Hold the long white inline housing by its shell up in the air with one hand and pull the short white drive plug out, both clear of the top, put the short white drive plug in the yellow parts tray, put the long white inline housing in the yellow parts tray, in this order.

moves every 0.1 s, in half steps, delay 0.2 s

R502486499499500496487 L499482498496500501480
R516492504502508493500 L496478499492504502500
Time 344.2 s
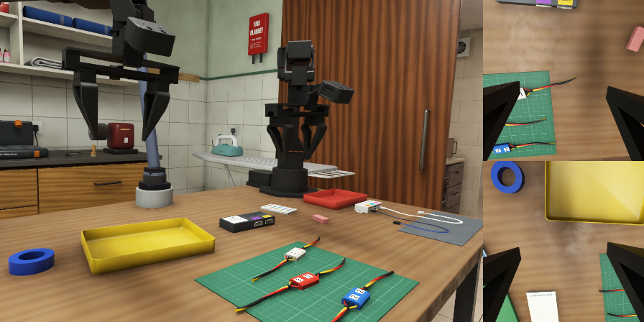C506 R458505367499600500579501561066 L528515413500600502580499560066

R538502510506520490500 L492472500489510505500
R571516517512540484500 L484470500484520509500
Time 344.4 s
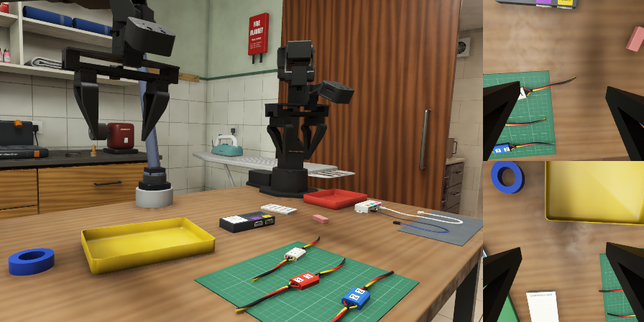C506 R458505367499600500579501561060 L528515413500600502580499560061

R603528525517558481500 L475466501479530512500
R623536532525568478500 L469464500475536513500
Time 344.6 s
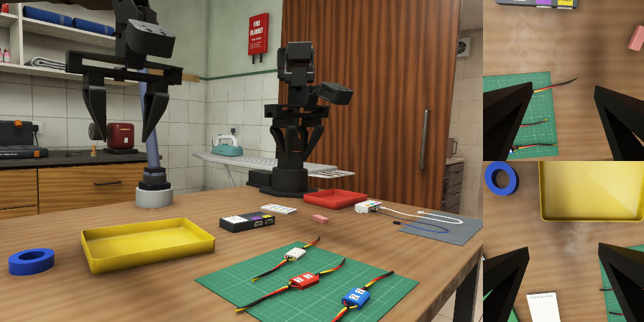C506 R460506368500600502583499555053 L528515413499600501582500558046

R633538536530572479500 L467466501473538514500
R635538537532574481500 L465468501473538514500
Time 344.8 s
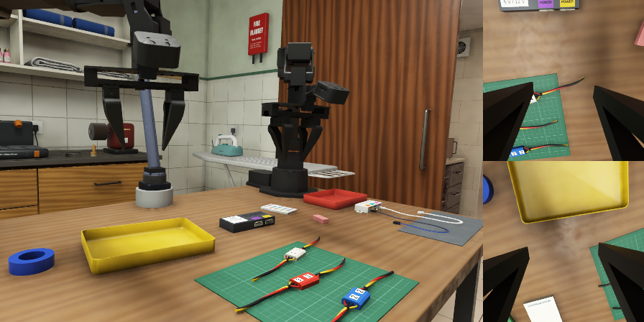C506 R468510370505600506592493539053 L526515413496600497586505550046

R637536536534576482500 L467468501473538514500
R637536536537574485500 L467468501473538514500
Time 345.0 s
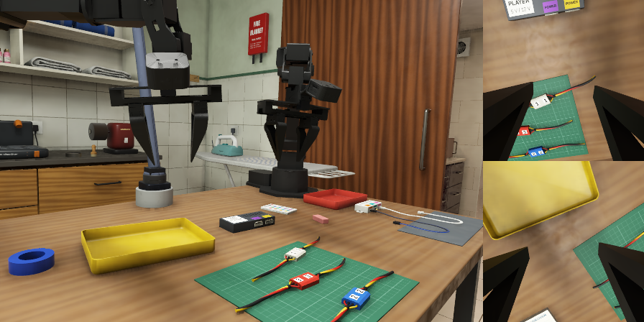C506 R478514372511599513598487517053 L524515413492599493591510540046

R637534536540572487500 L467468501472538512500
R635532537543570490500 L467468501470536511500
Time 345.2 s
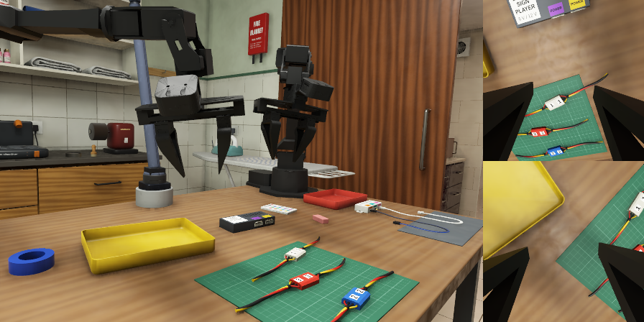C506 R489519375518597519598483493053 L521514413487599488595515528046

R635530537543570492500 L465468501470536511500
R626536533542562493500 L465468501467536509500
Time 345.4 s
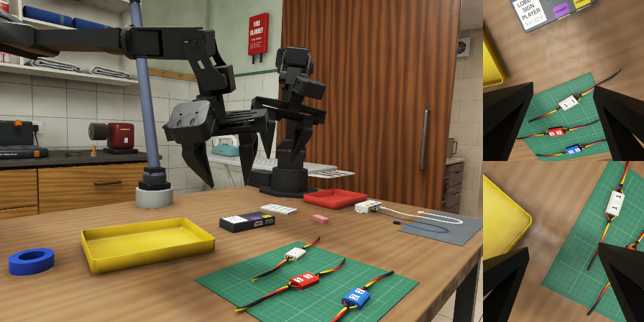C506 R499524377524594525594483470053 L519514413483597485597520517046

R610544529536550494500 L465468501467536509500
R583546520525532493500 L465468501467536507500
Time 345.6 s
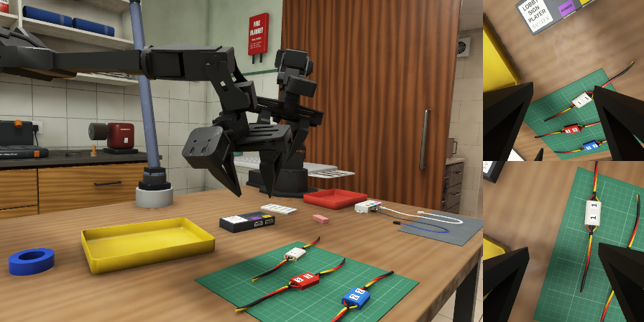C506 R509528380530590530585488449053 L517514413479596480597523505046

R555544512 L467468501467534507500
R533524505507506494500 L469468500469530507500
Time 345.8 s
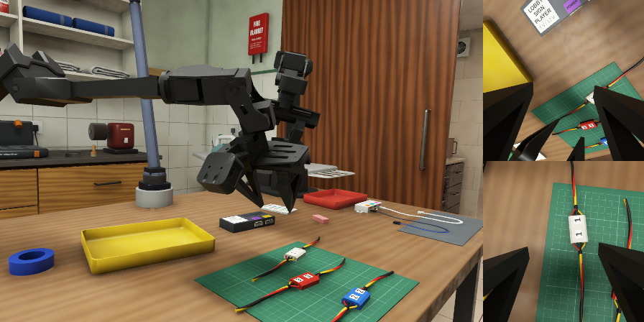C506 R518533382535587534577494436053 L514514413475594476597524493046

R521502502 L475468499472524506500
L481470499478516504500
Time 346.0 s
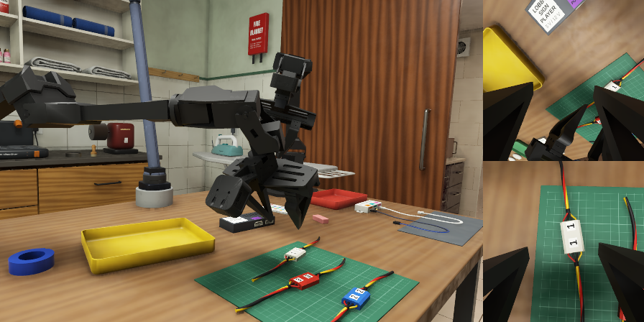C506 R521539383536586536575496433053 L512514413471591472595525481046

hold
hold
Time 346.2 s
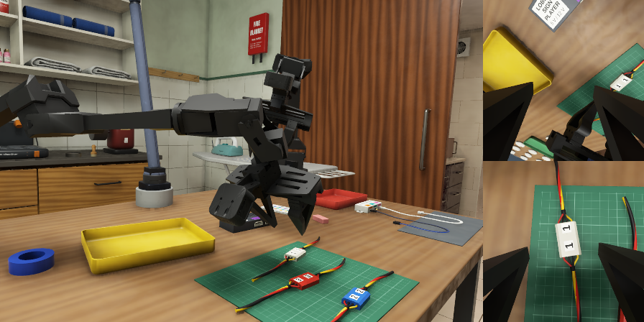C506 R522541383537586536574496433053 L510514413468589469593524473046

L496470501
R507476502500500494493
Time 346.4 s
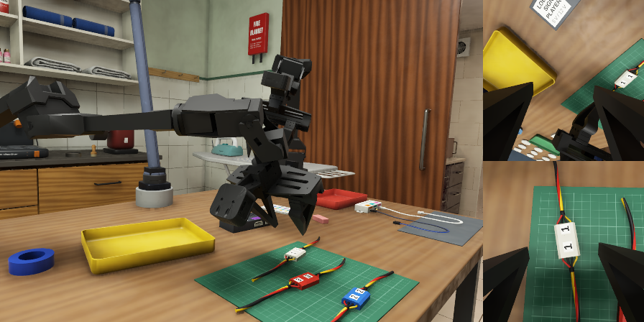C506 R522541383537586536574496433053 L509514413467589468593524471046

R507488504
R510506506500498494500
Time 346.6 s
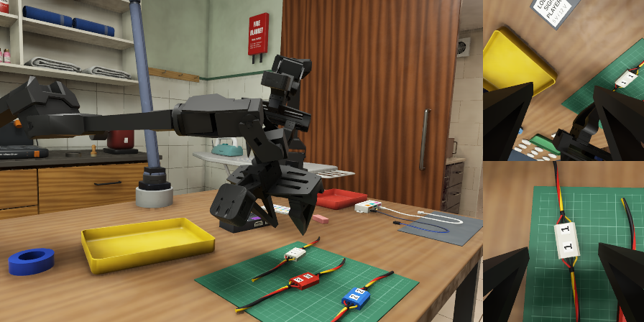C506 R522541383537586536574496433053 L509514413467589468593524471046

R510524507
R515540508500498492500
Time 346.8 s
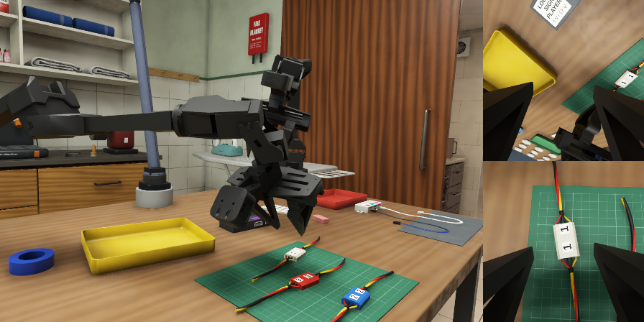C506 R523542383537586536574496433046 L509514413467589468593524471046

R513546509
R510536507500498494500
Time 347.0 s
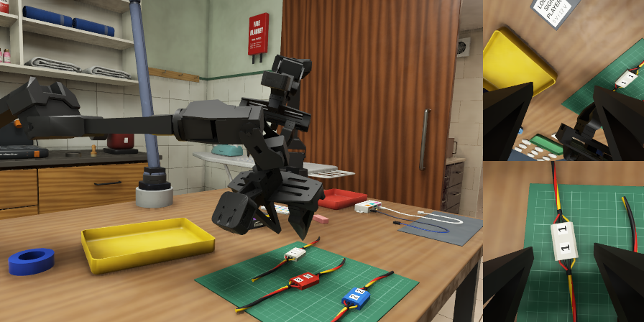C506 R523545383538585536574495433046 L509514413467589468593524471046

R506518507
hold
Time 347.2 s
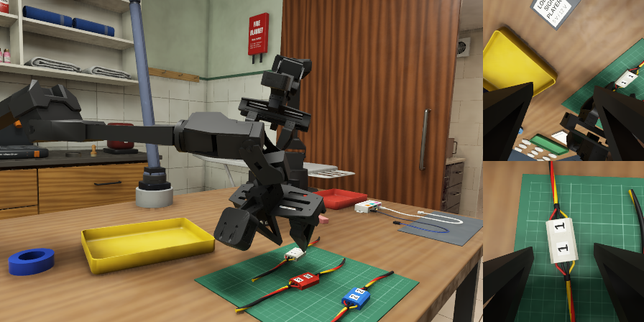C506 R524550383539585536575494434046 L509514413467589468593524471046

hold
hold
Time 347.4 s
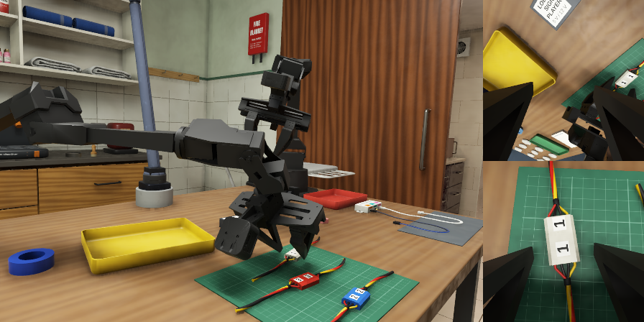C506 R524552383539585536575494434046 L509514413467589468593524471046

R505486503499500496460
R505486503499500496460
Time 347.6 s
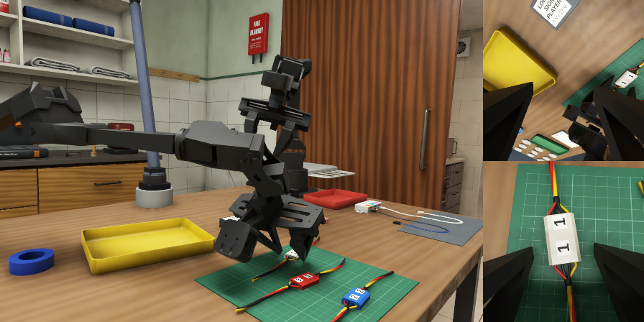C506 R524553383539585536575494434046 L509514413467589468593524471046

R505486503499500496460
R507486502499500496463
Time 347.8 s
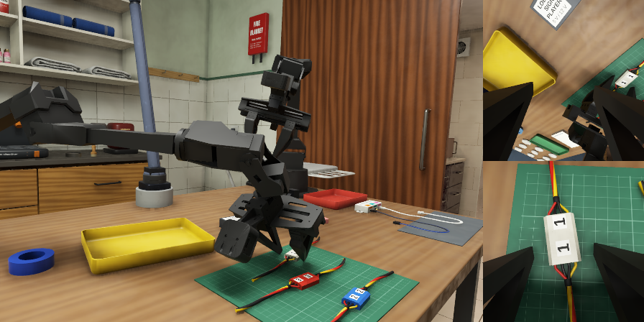C506 R524553383539585536575494434042 L509514413467589468593524471046

R506486500
hold
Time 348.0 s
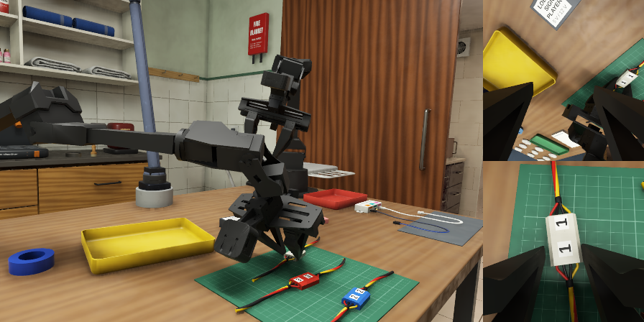C506 R524553384539585537575494434024 L509514413467589468593524471046

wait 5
R502462499498500494500 L491470498488504503500
R498426501498500492500 L484470496485510504500
R488392501 L473472493478518504500
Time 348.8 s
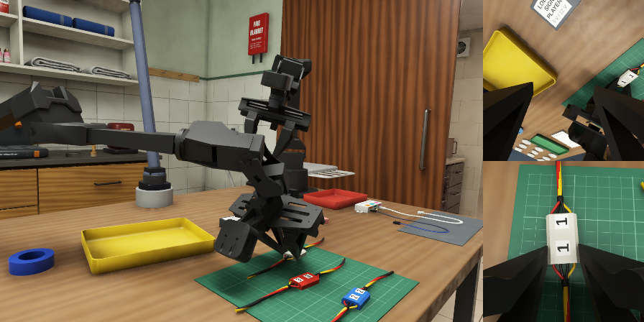C506 R524553384539585536575494434023 L509514413467589468593524471046

R478360504499500490500 L462474490472526504500
R461350509 L453480488468530503500
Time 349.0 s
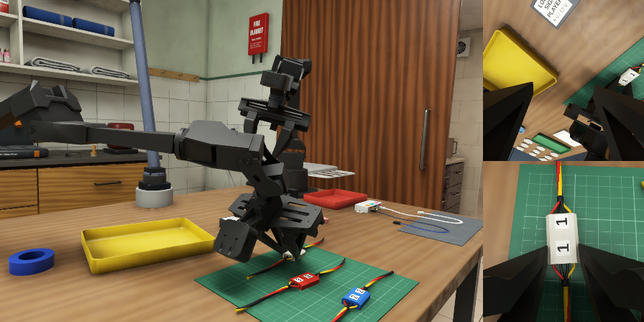C506 R523553384538585536575495434023 L509514413466588467592524469046

R440366515501502489500 L450488485468532503500
R419394521502504491500 L450490483467530501500
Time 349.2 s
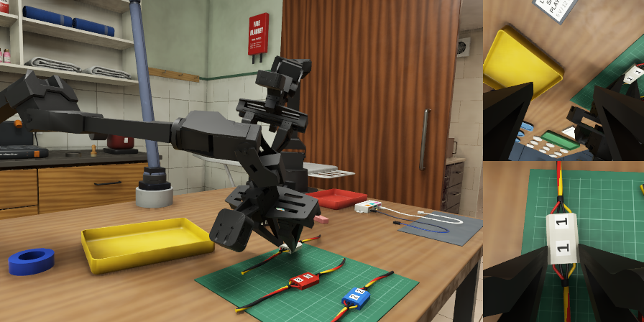C506 R521548384538585536575495434023 L506514412463586465590522461046

R401414524502506493500 L449490481467530501500
R389430527503508495500 L449494481467528501500
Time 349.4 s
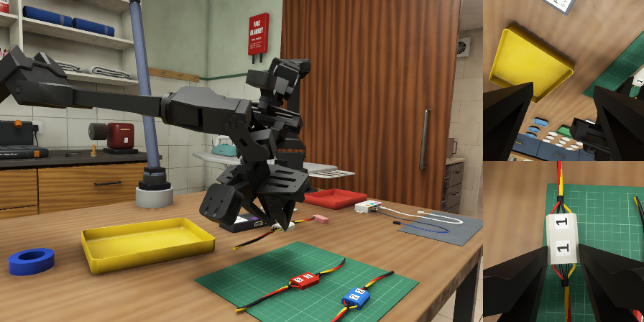C506 R517540385538585536575495434023 L503514411460583461585519451046

R386436530503506495500 L449494481465528501500
R382440531503506495500 L450498477469522502500
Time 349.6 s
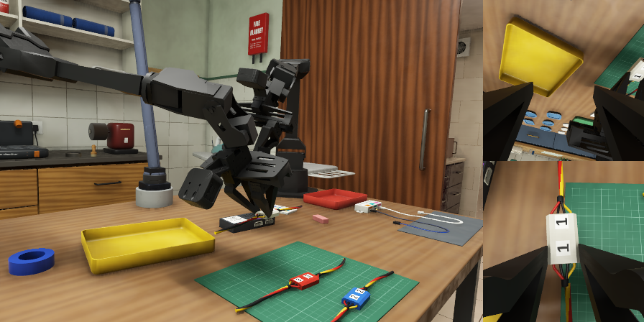C506 R509535386538585536574495433023 L499514410456579458580513442046

R382442531503506497500 L452504468474516503500
R394446528503506497500 L455510465482508503500
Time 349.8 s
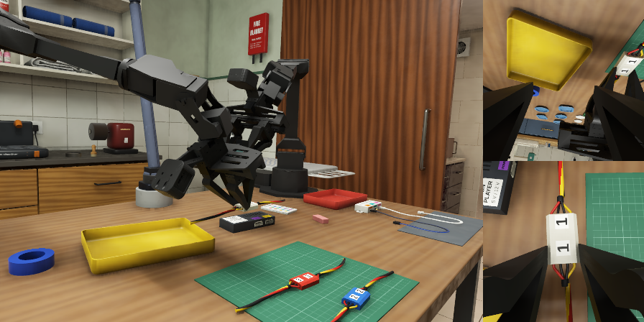C506 R500533388538585536573497431023 L495514408453575455575507434046

R411450525503506497500 L463512465
R440458517 L474502472
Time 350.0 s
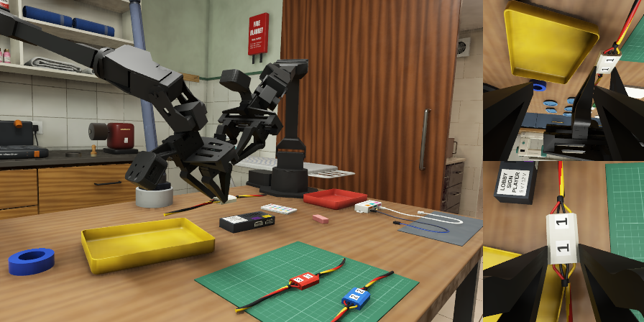C506 R490531390538585536572498430023 L491515406450572452571502429046

R468464511 L484494480
hold
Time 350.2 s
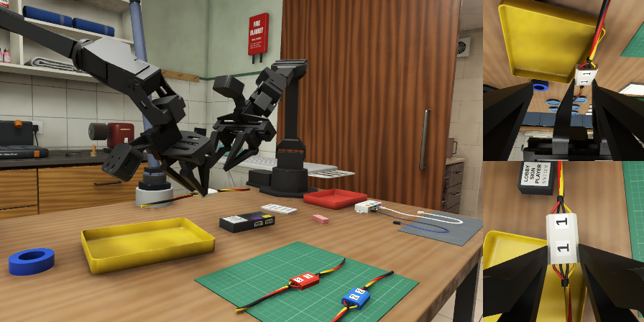C506 R482529392537585536571500429023 L488518404449571451570500428046

hold
hold
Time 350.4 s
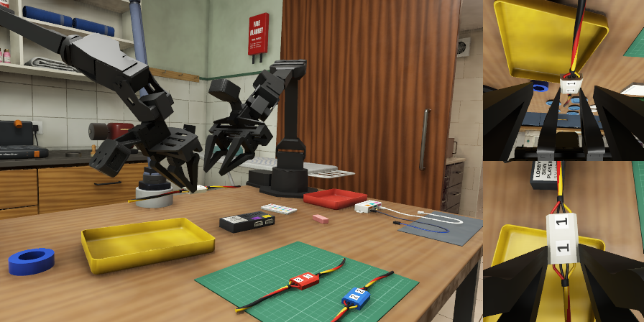C506 R478528393537585537570500429023 L487519403449571451570500428046

L490482486495500504500
L486486481495498505500
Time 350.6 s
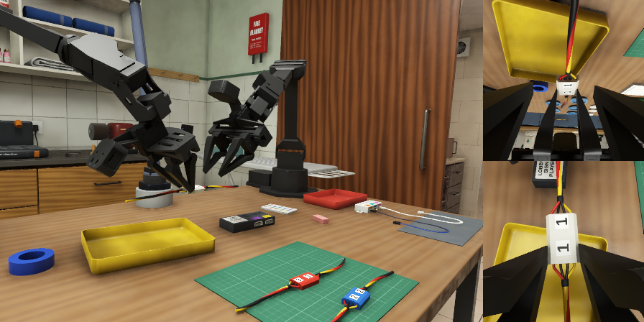C506 R477528393537586537570500429023 L487520403449571451570500428046

L480492472496496509500
L474496466497496511500
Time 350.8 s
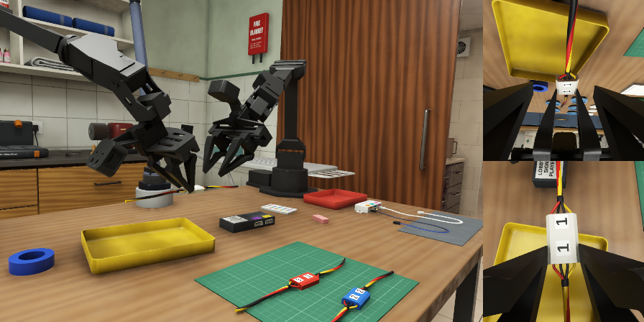C506 R477528393537586537570500429023 L487520402449571451570501428046

L471500462496496514500
L471502462495496512500
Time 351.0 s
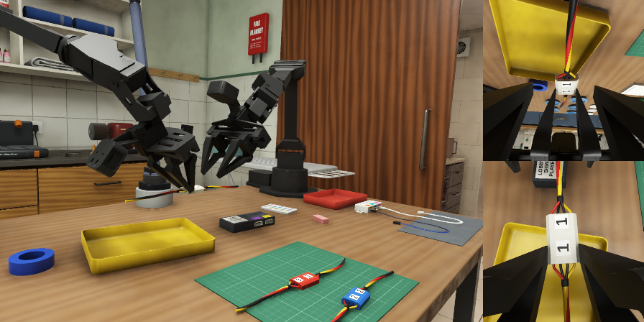C506 R477528393537586537570500429023 L486520401448570451570502429046

L474502468
L480498474
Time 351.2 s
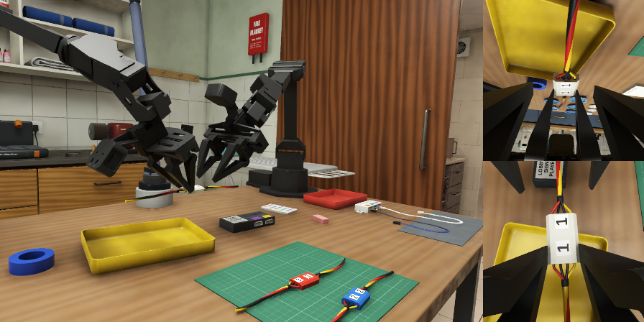C506 R477528393537586537570500429023 L484522399447569451571504430046

L484490482
hold
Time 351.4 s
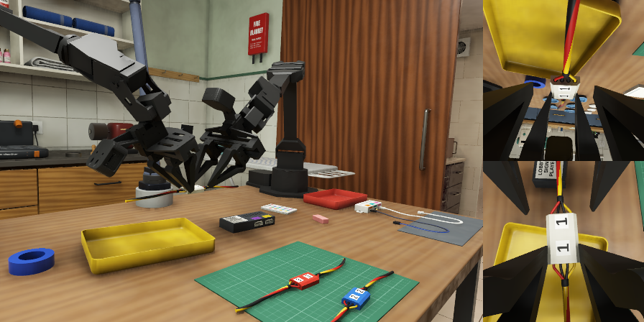C506 R477528393537586537570500429023 L482524397446568450572506430046

L493480490
hold
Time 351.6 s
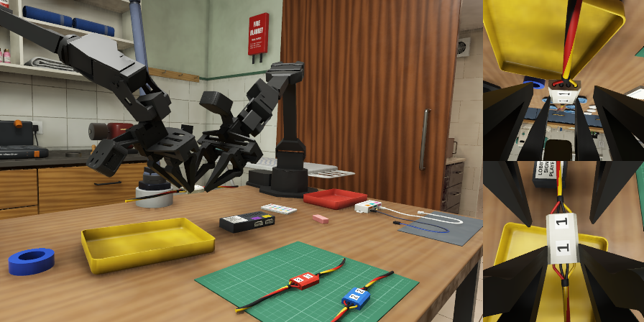C506 R477528393537586537570500429023 L481525396446567450572506431046

L496478493495500504494
L501470496
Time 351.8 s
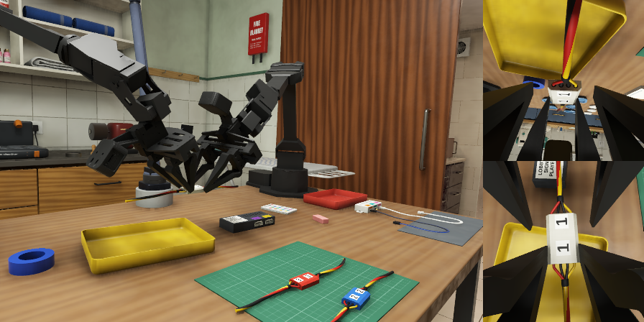C506 R477528393537586537570500429023 L481526395446567450572506431046

L506464498493498504500
L506464500
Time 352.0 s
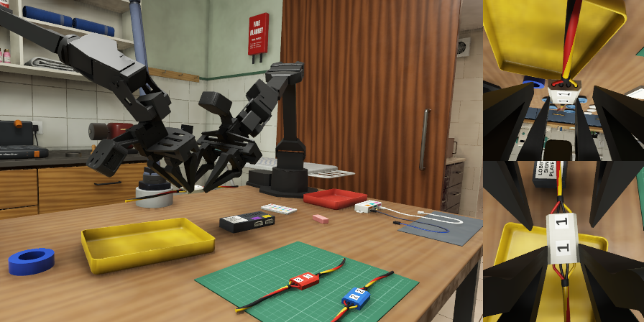C506 R477528393537586537570500429023 L481525395445567450572506430041

L506462500493498504460
hold
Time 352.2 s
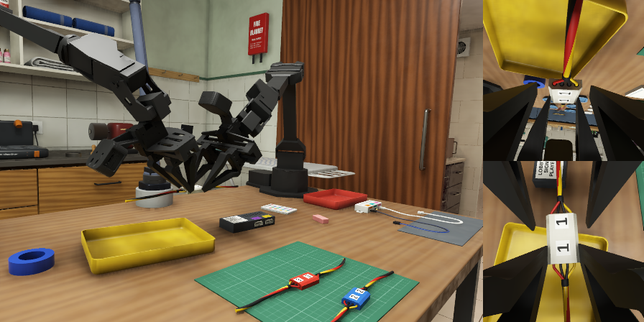C506 R477528393537586537570500429023 L481525395445567450572506430040

hold
hold
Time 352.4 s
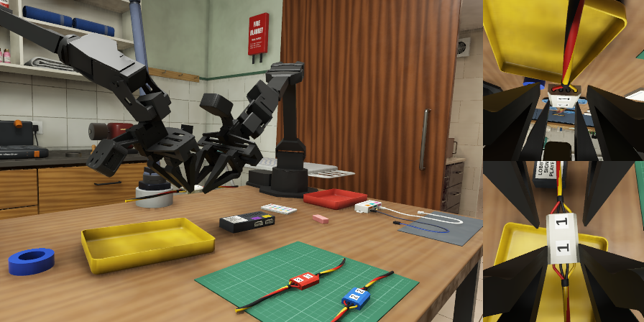C506 R477528393537586537570500429023 L481526396445567450572507431031

hold
hold
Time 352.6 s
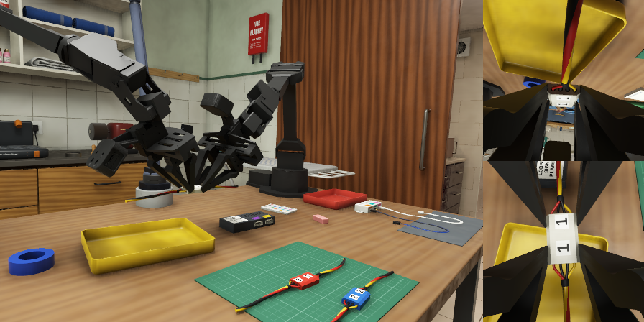C506 R477528393537586537570500429023 L481526396445567450572507431023

R502474493500502494500 L507462494492498502500
R500478479498504494500 L512468492494498502500
R498482463497508497500 L521472492494496502500
R496486449497510497500 L528478490496496501500
R494490433496512499500 L537482490498494499500
R490494420494516500500 L544486488
R488496404494518502500 L553490487499492498500
R483500388492520502500 L560492485499490498500
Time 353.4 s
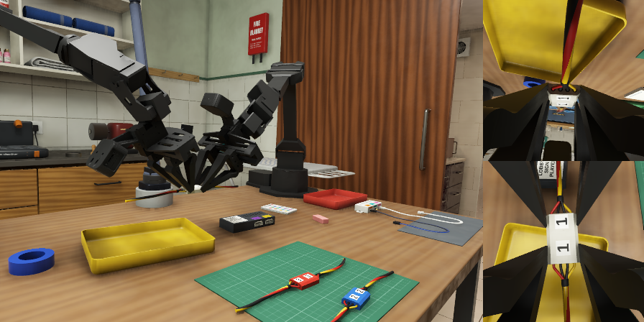C506 R477528393537585537570501429023 L481526396445567450572507431023

R484502382492522502500 L561488495498492499500
R484502382 L554476514496494499500
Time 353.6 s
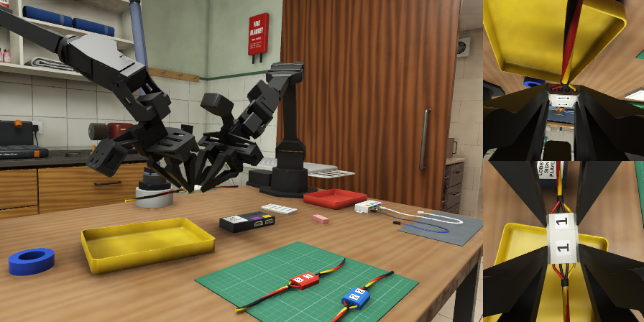C506 R477528393537585537570501428023 L481526396445567450572507431023

L550468523494496502500
L536460517
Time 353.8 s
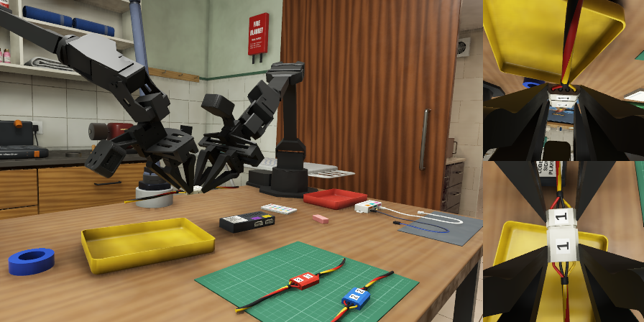C506 R476529393536586537570501428022 L482527396445567450572507431023

hold
hold
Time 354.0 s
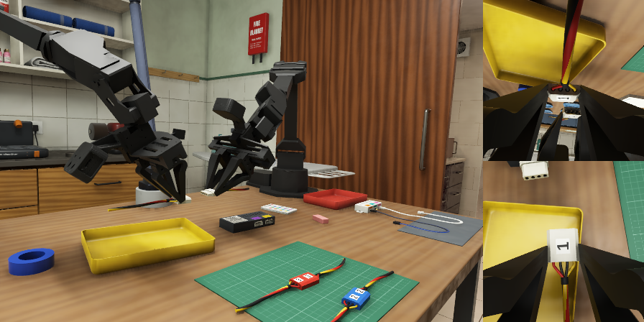C506 R475530378538587531563500422022 L488528398447568450573507432023

hold
hold
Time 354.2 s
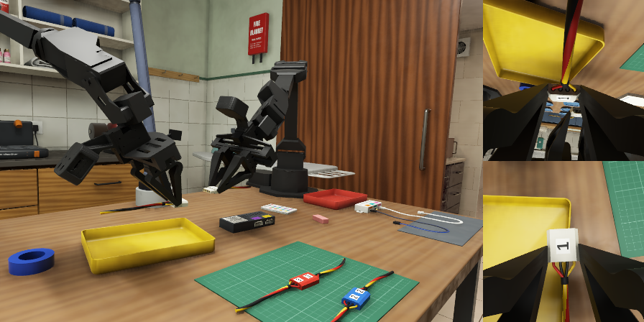C506 R475530378538587530562500422022 L488527399446568450573507432023

hold
R511484487499494496500 L480476487496496499500
R524484468499488496500 L459488474499494498500
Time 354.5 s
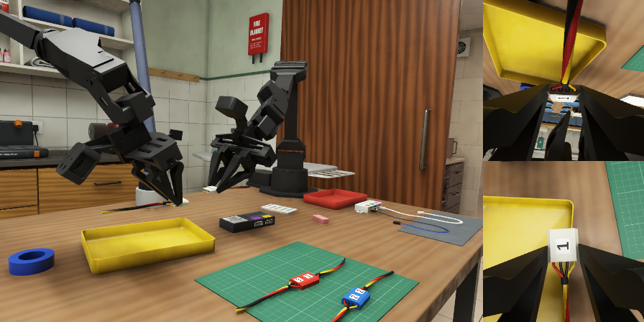C506 R475530378538587530562500422022 L488527399446568450573508432023

R541484447500480494500 L426498458500488494500
R551484432500474494500 L399512449502488491500
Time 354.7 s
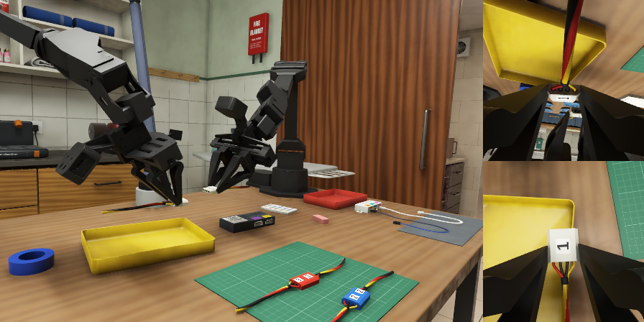C506 R475530378537588531564500423022 L488527399447568449574508434023

R549484437500474494500 L382512448503486489500
R542482449501478496500 L375512448503486487500
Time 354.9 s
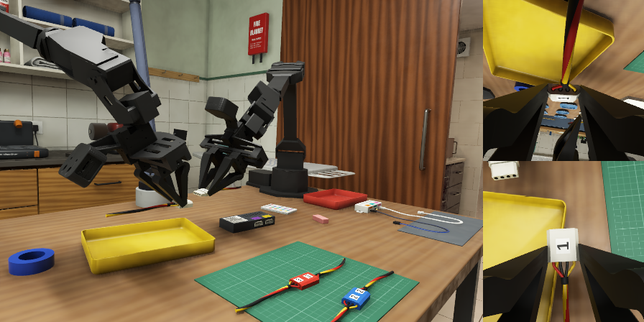C506 R478530374536587533569499428022 L482529396451570449577509437023

R531482469501484496500 L379510447502484485500
L385512447500486484500
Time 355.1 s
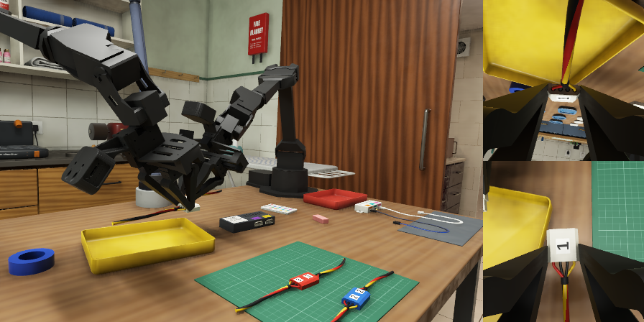C506 R481530368534587536574499433022 L473531392455573449581509442023

L401520451496488487500
L420532458495492491500
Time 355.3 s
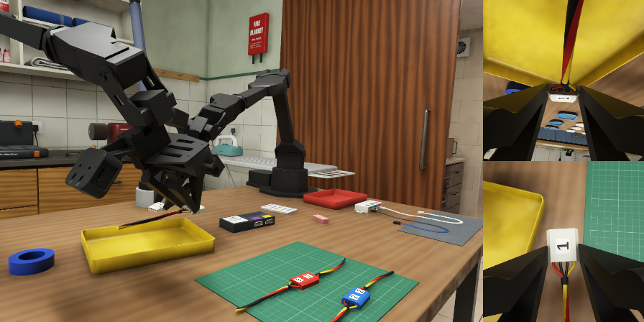C506 R483530366532587538577499437022 L463534388460576449584508447023

L445540466
L465542472
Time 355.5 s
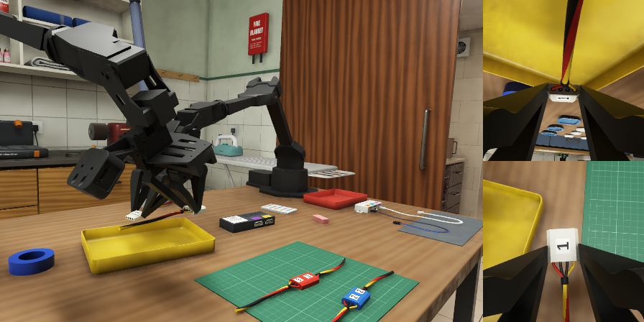C506 R483530366531587538578499437022 L455538385465578448586505450023

L483534482
L490522488496498501500
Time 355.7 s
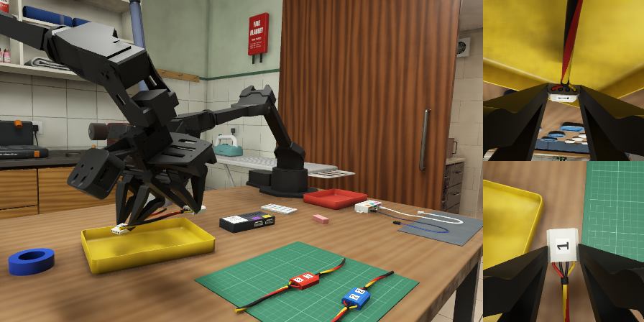C506 R483530366531587538578499437022 L450543383467579448587503450023

L493502491
hold
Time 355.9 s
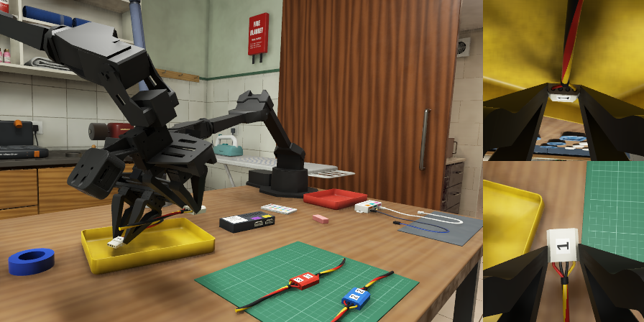C506 R483530366531587538578499437022 L450548382468579448587503451023

L492480494
hold
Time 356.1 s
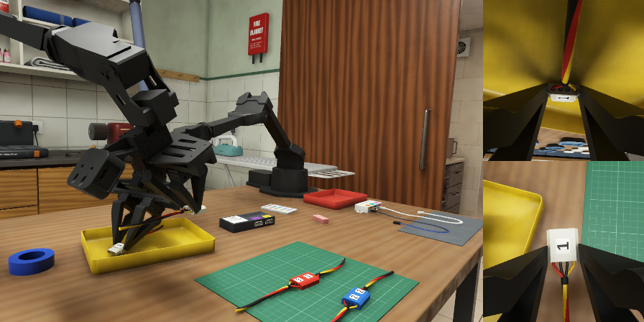C506 R483530366531587538578499437022 L450550382469579448587502451023

L496464493495500504500
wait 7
L496464493495500504515
hold
hold
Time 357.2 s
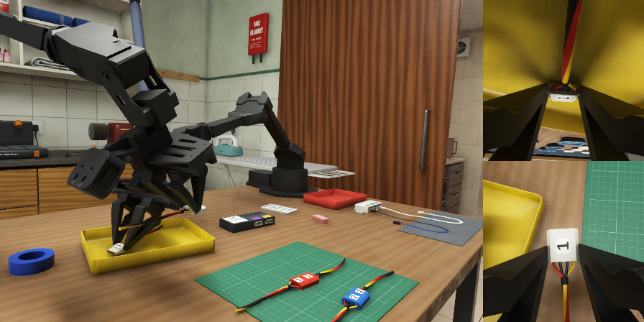C506 R483530366531587538578499437022 L450550382469579448587502451023

hold
hold
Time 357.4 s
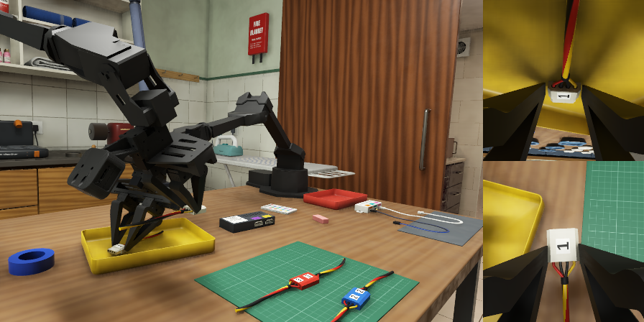C506 R483530366531587538578499437022 L450550382469579448587502451032

L496448495
L498422501493500504500
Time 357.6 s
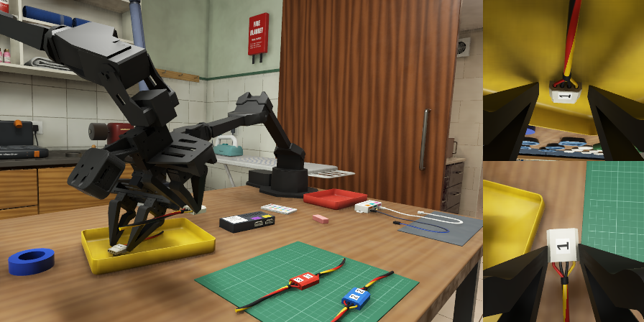C506 R483530366532587538578499437022 L450550382469579448587502451038

L502394508
L509368516491500507529
R503484512500500494500 L517362531
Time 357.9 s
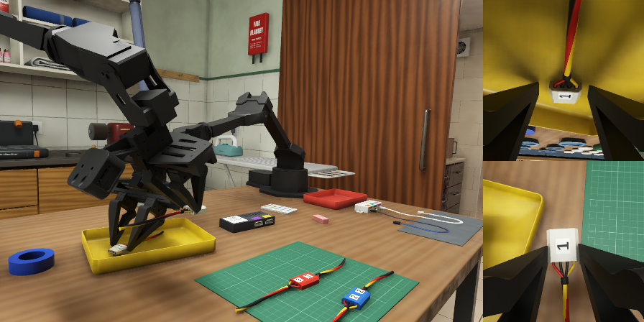C506 R483530366532587538578499437022 L450550382469580448587502451038

R494482531500502492500 L531376552
R484490563 L543396571
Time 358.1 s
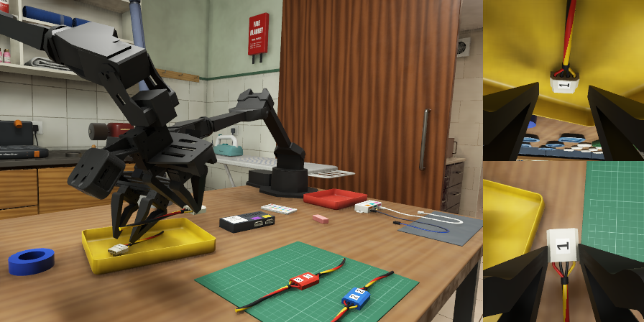C506 R483530366532587538578499437022 L451545384469580448587502451038

R476490592 L550408584
R471498612 L554418591
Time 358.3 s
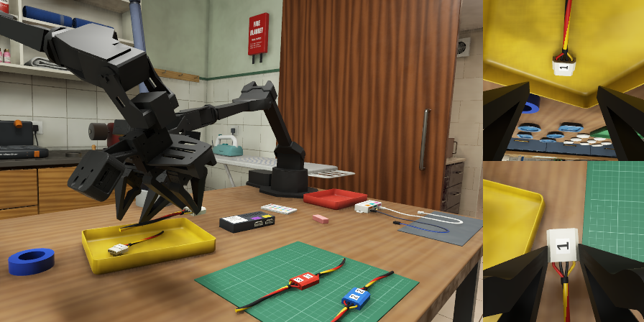C506 R483532366531587538577500437022 L453539387469580448587502451056

R466508617 L557422594
R467526605500500494500 L558428596
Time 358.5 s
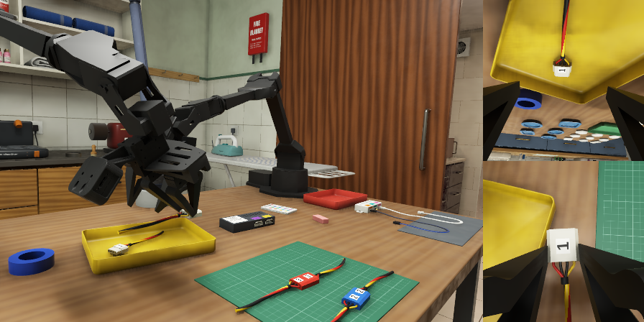C506 R481533372532587538577500436022 L457535394469580448587503451066

R470548587501500496500 L560430597
R478558562501500498500 L553436587
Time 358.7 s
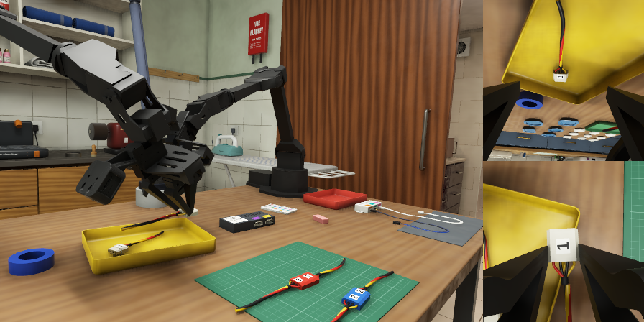C506 R478536382532587538578499437022 L462531402469579448587503451066

R489558541 L543444571
R494552522 L528454548
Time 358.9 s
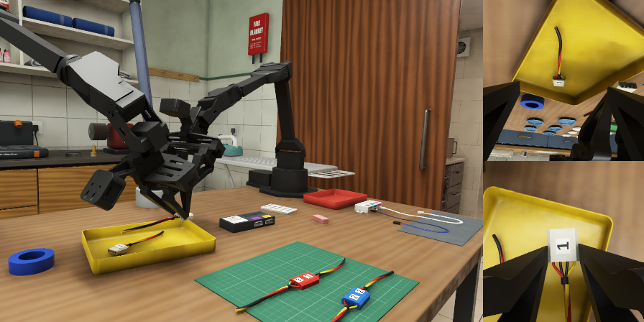C506 R475541390531587538578500437022 L468528410468579448587503451066

R499542511 L516462527
R501524504 L505466511
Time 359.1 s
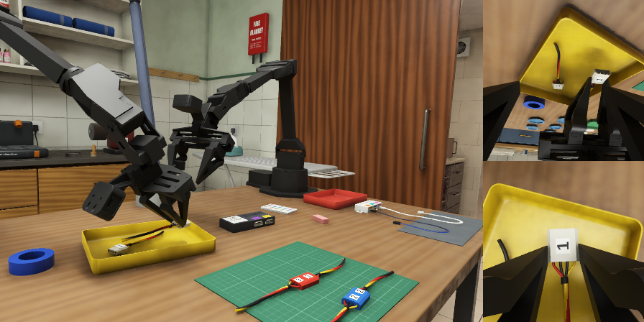C506 R473546394532587539578499438022 L472526416468579447587503451066

hold
hold
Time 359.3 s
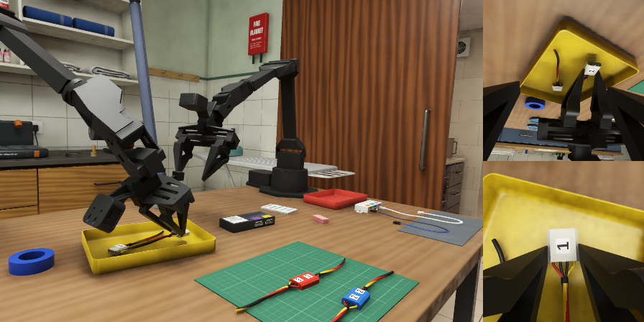C506 R473550395532587539578499438022 L474525419468579447587503451066

hold
R502496501499502498515
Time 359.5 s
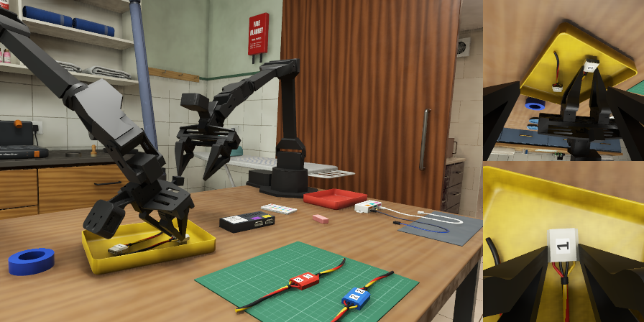C506 R473552395532587539578499437022 L474525420468579448587503451066

hold
hold
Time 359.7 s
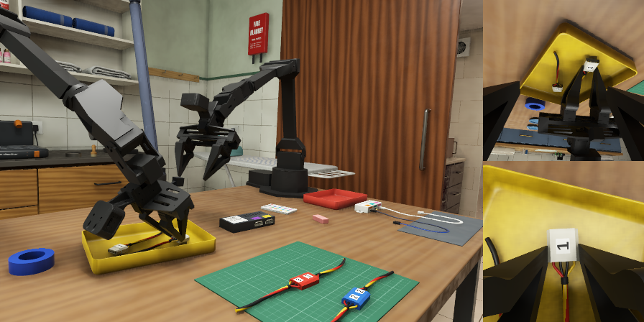C506 R473552395532587539578499437022 L474525420468579448587503451066

R503494503
hold
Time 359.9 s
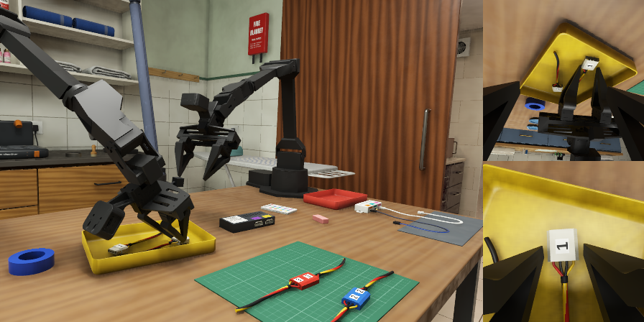C506 R473552395532587538578499437035 L474525420468579448587503451066

R502478501501500498500
R499454498501500496500
R492426494500498494500
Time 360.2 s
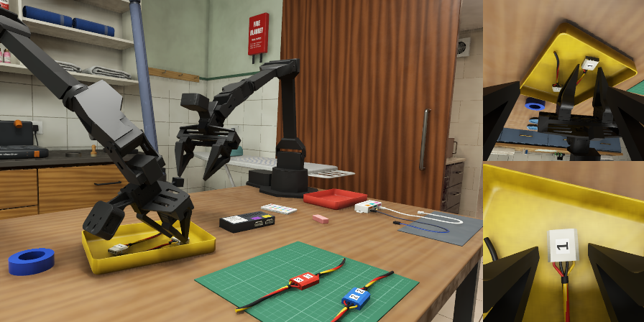C506 R473552395532587538578499437037 L474525420468579448587503451066

R485396492500500492529
R471384492
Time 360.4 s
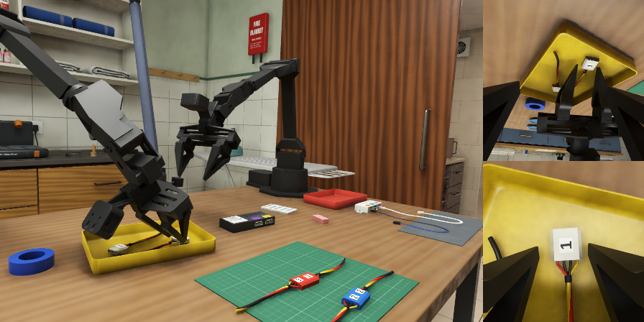C506 R472551396531587539578501437037 L474525420468579448587503451066

R450384493
R432388496
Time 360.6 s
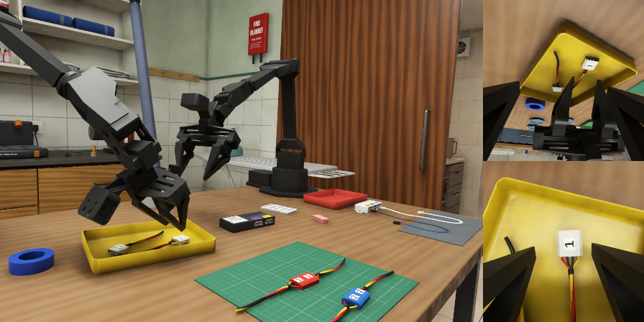C506 R471544395532586539578500437047 L474525420468579448587503451066

R422392497
R425404498
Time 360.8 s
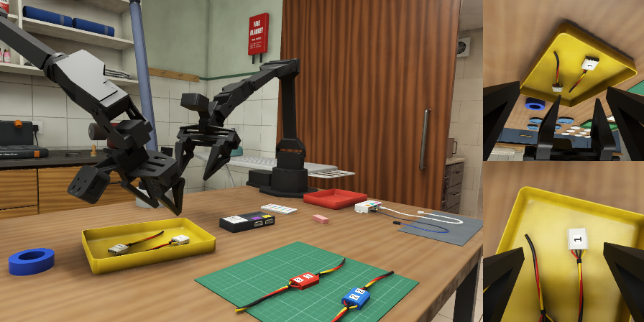C506 R466537395532586539578499437065 L474525420468579448587503451066

R433420498
R451440497
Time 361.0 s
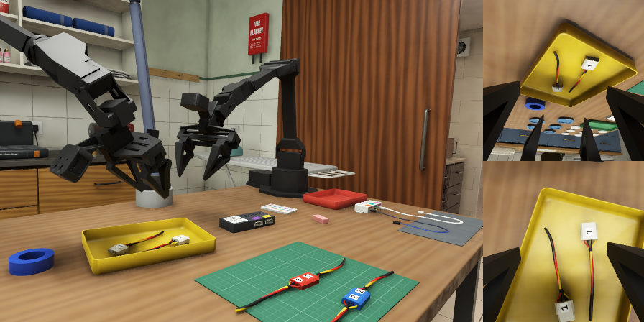C506 R460529395533586539578499437066 L474525420468579448587503451066

hold
hold
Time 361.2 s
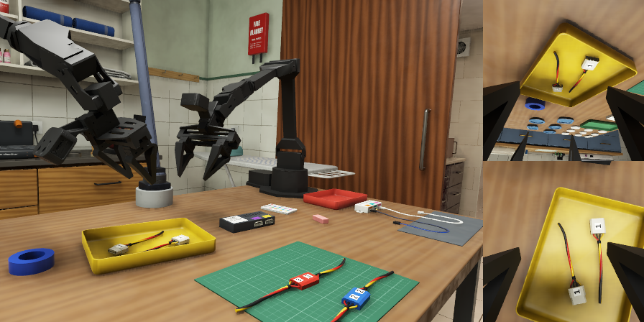C506 R455524395533586539578499437066 L474525420468579448587503451066

hold
hold
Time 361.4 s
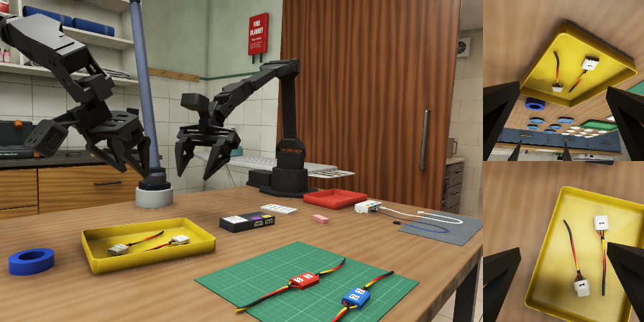C506 R453522394533586539578499437066 L474525420468579448587503451066

R498484501499500496500
hold
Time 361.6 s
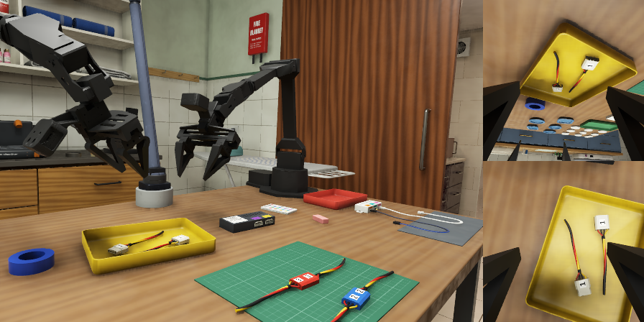C506 R453522394532586539578499437066 L474525420468579448587503451066

hold
hold
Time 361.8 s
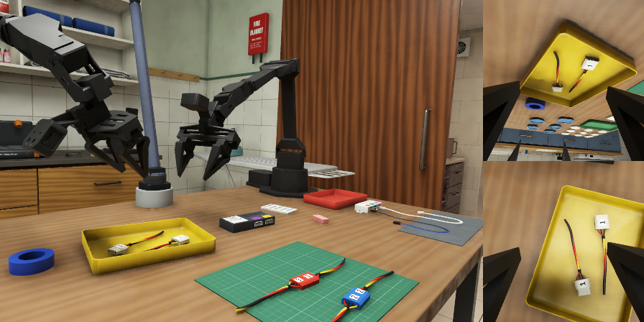C506 R453522394532586539578499437066 L474525420468579448587503451066

hold
hold
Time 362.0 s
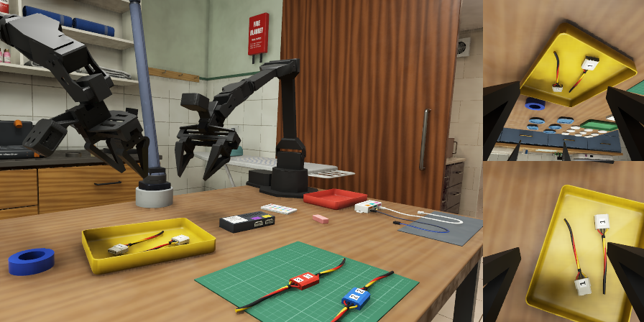C506 R453522394532586539578499437066 L474525420468579448587503451066

hold
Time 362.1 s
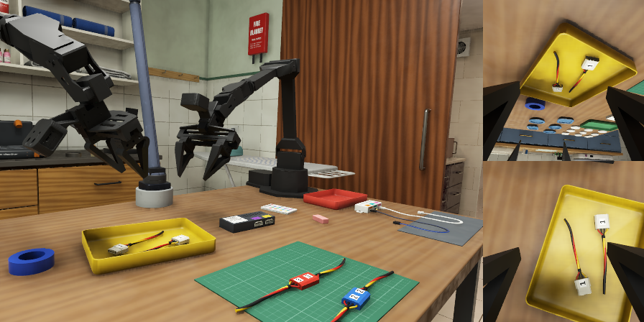C506 R453522394532586539578499437066 L474525420468579448587503451066

hold
hold
hold
hold
hold
hold
hold
hold
hold
R500482500
done
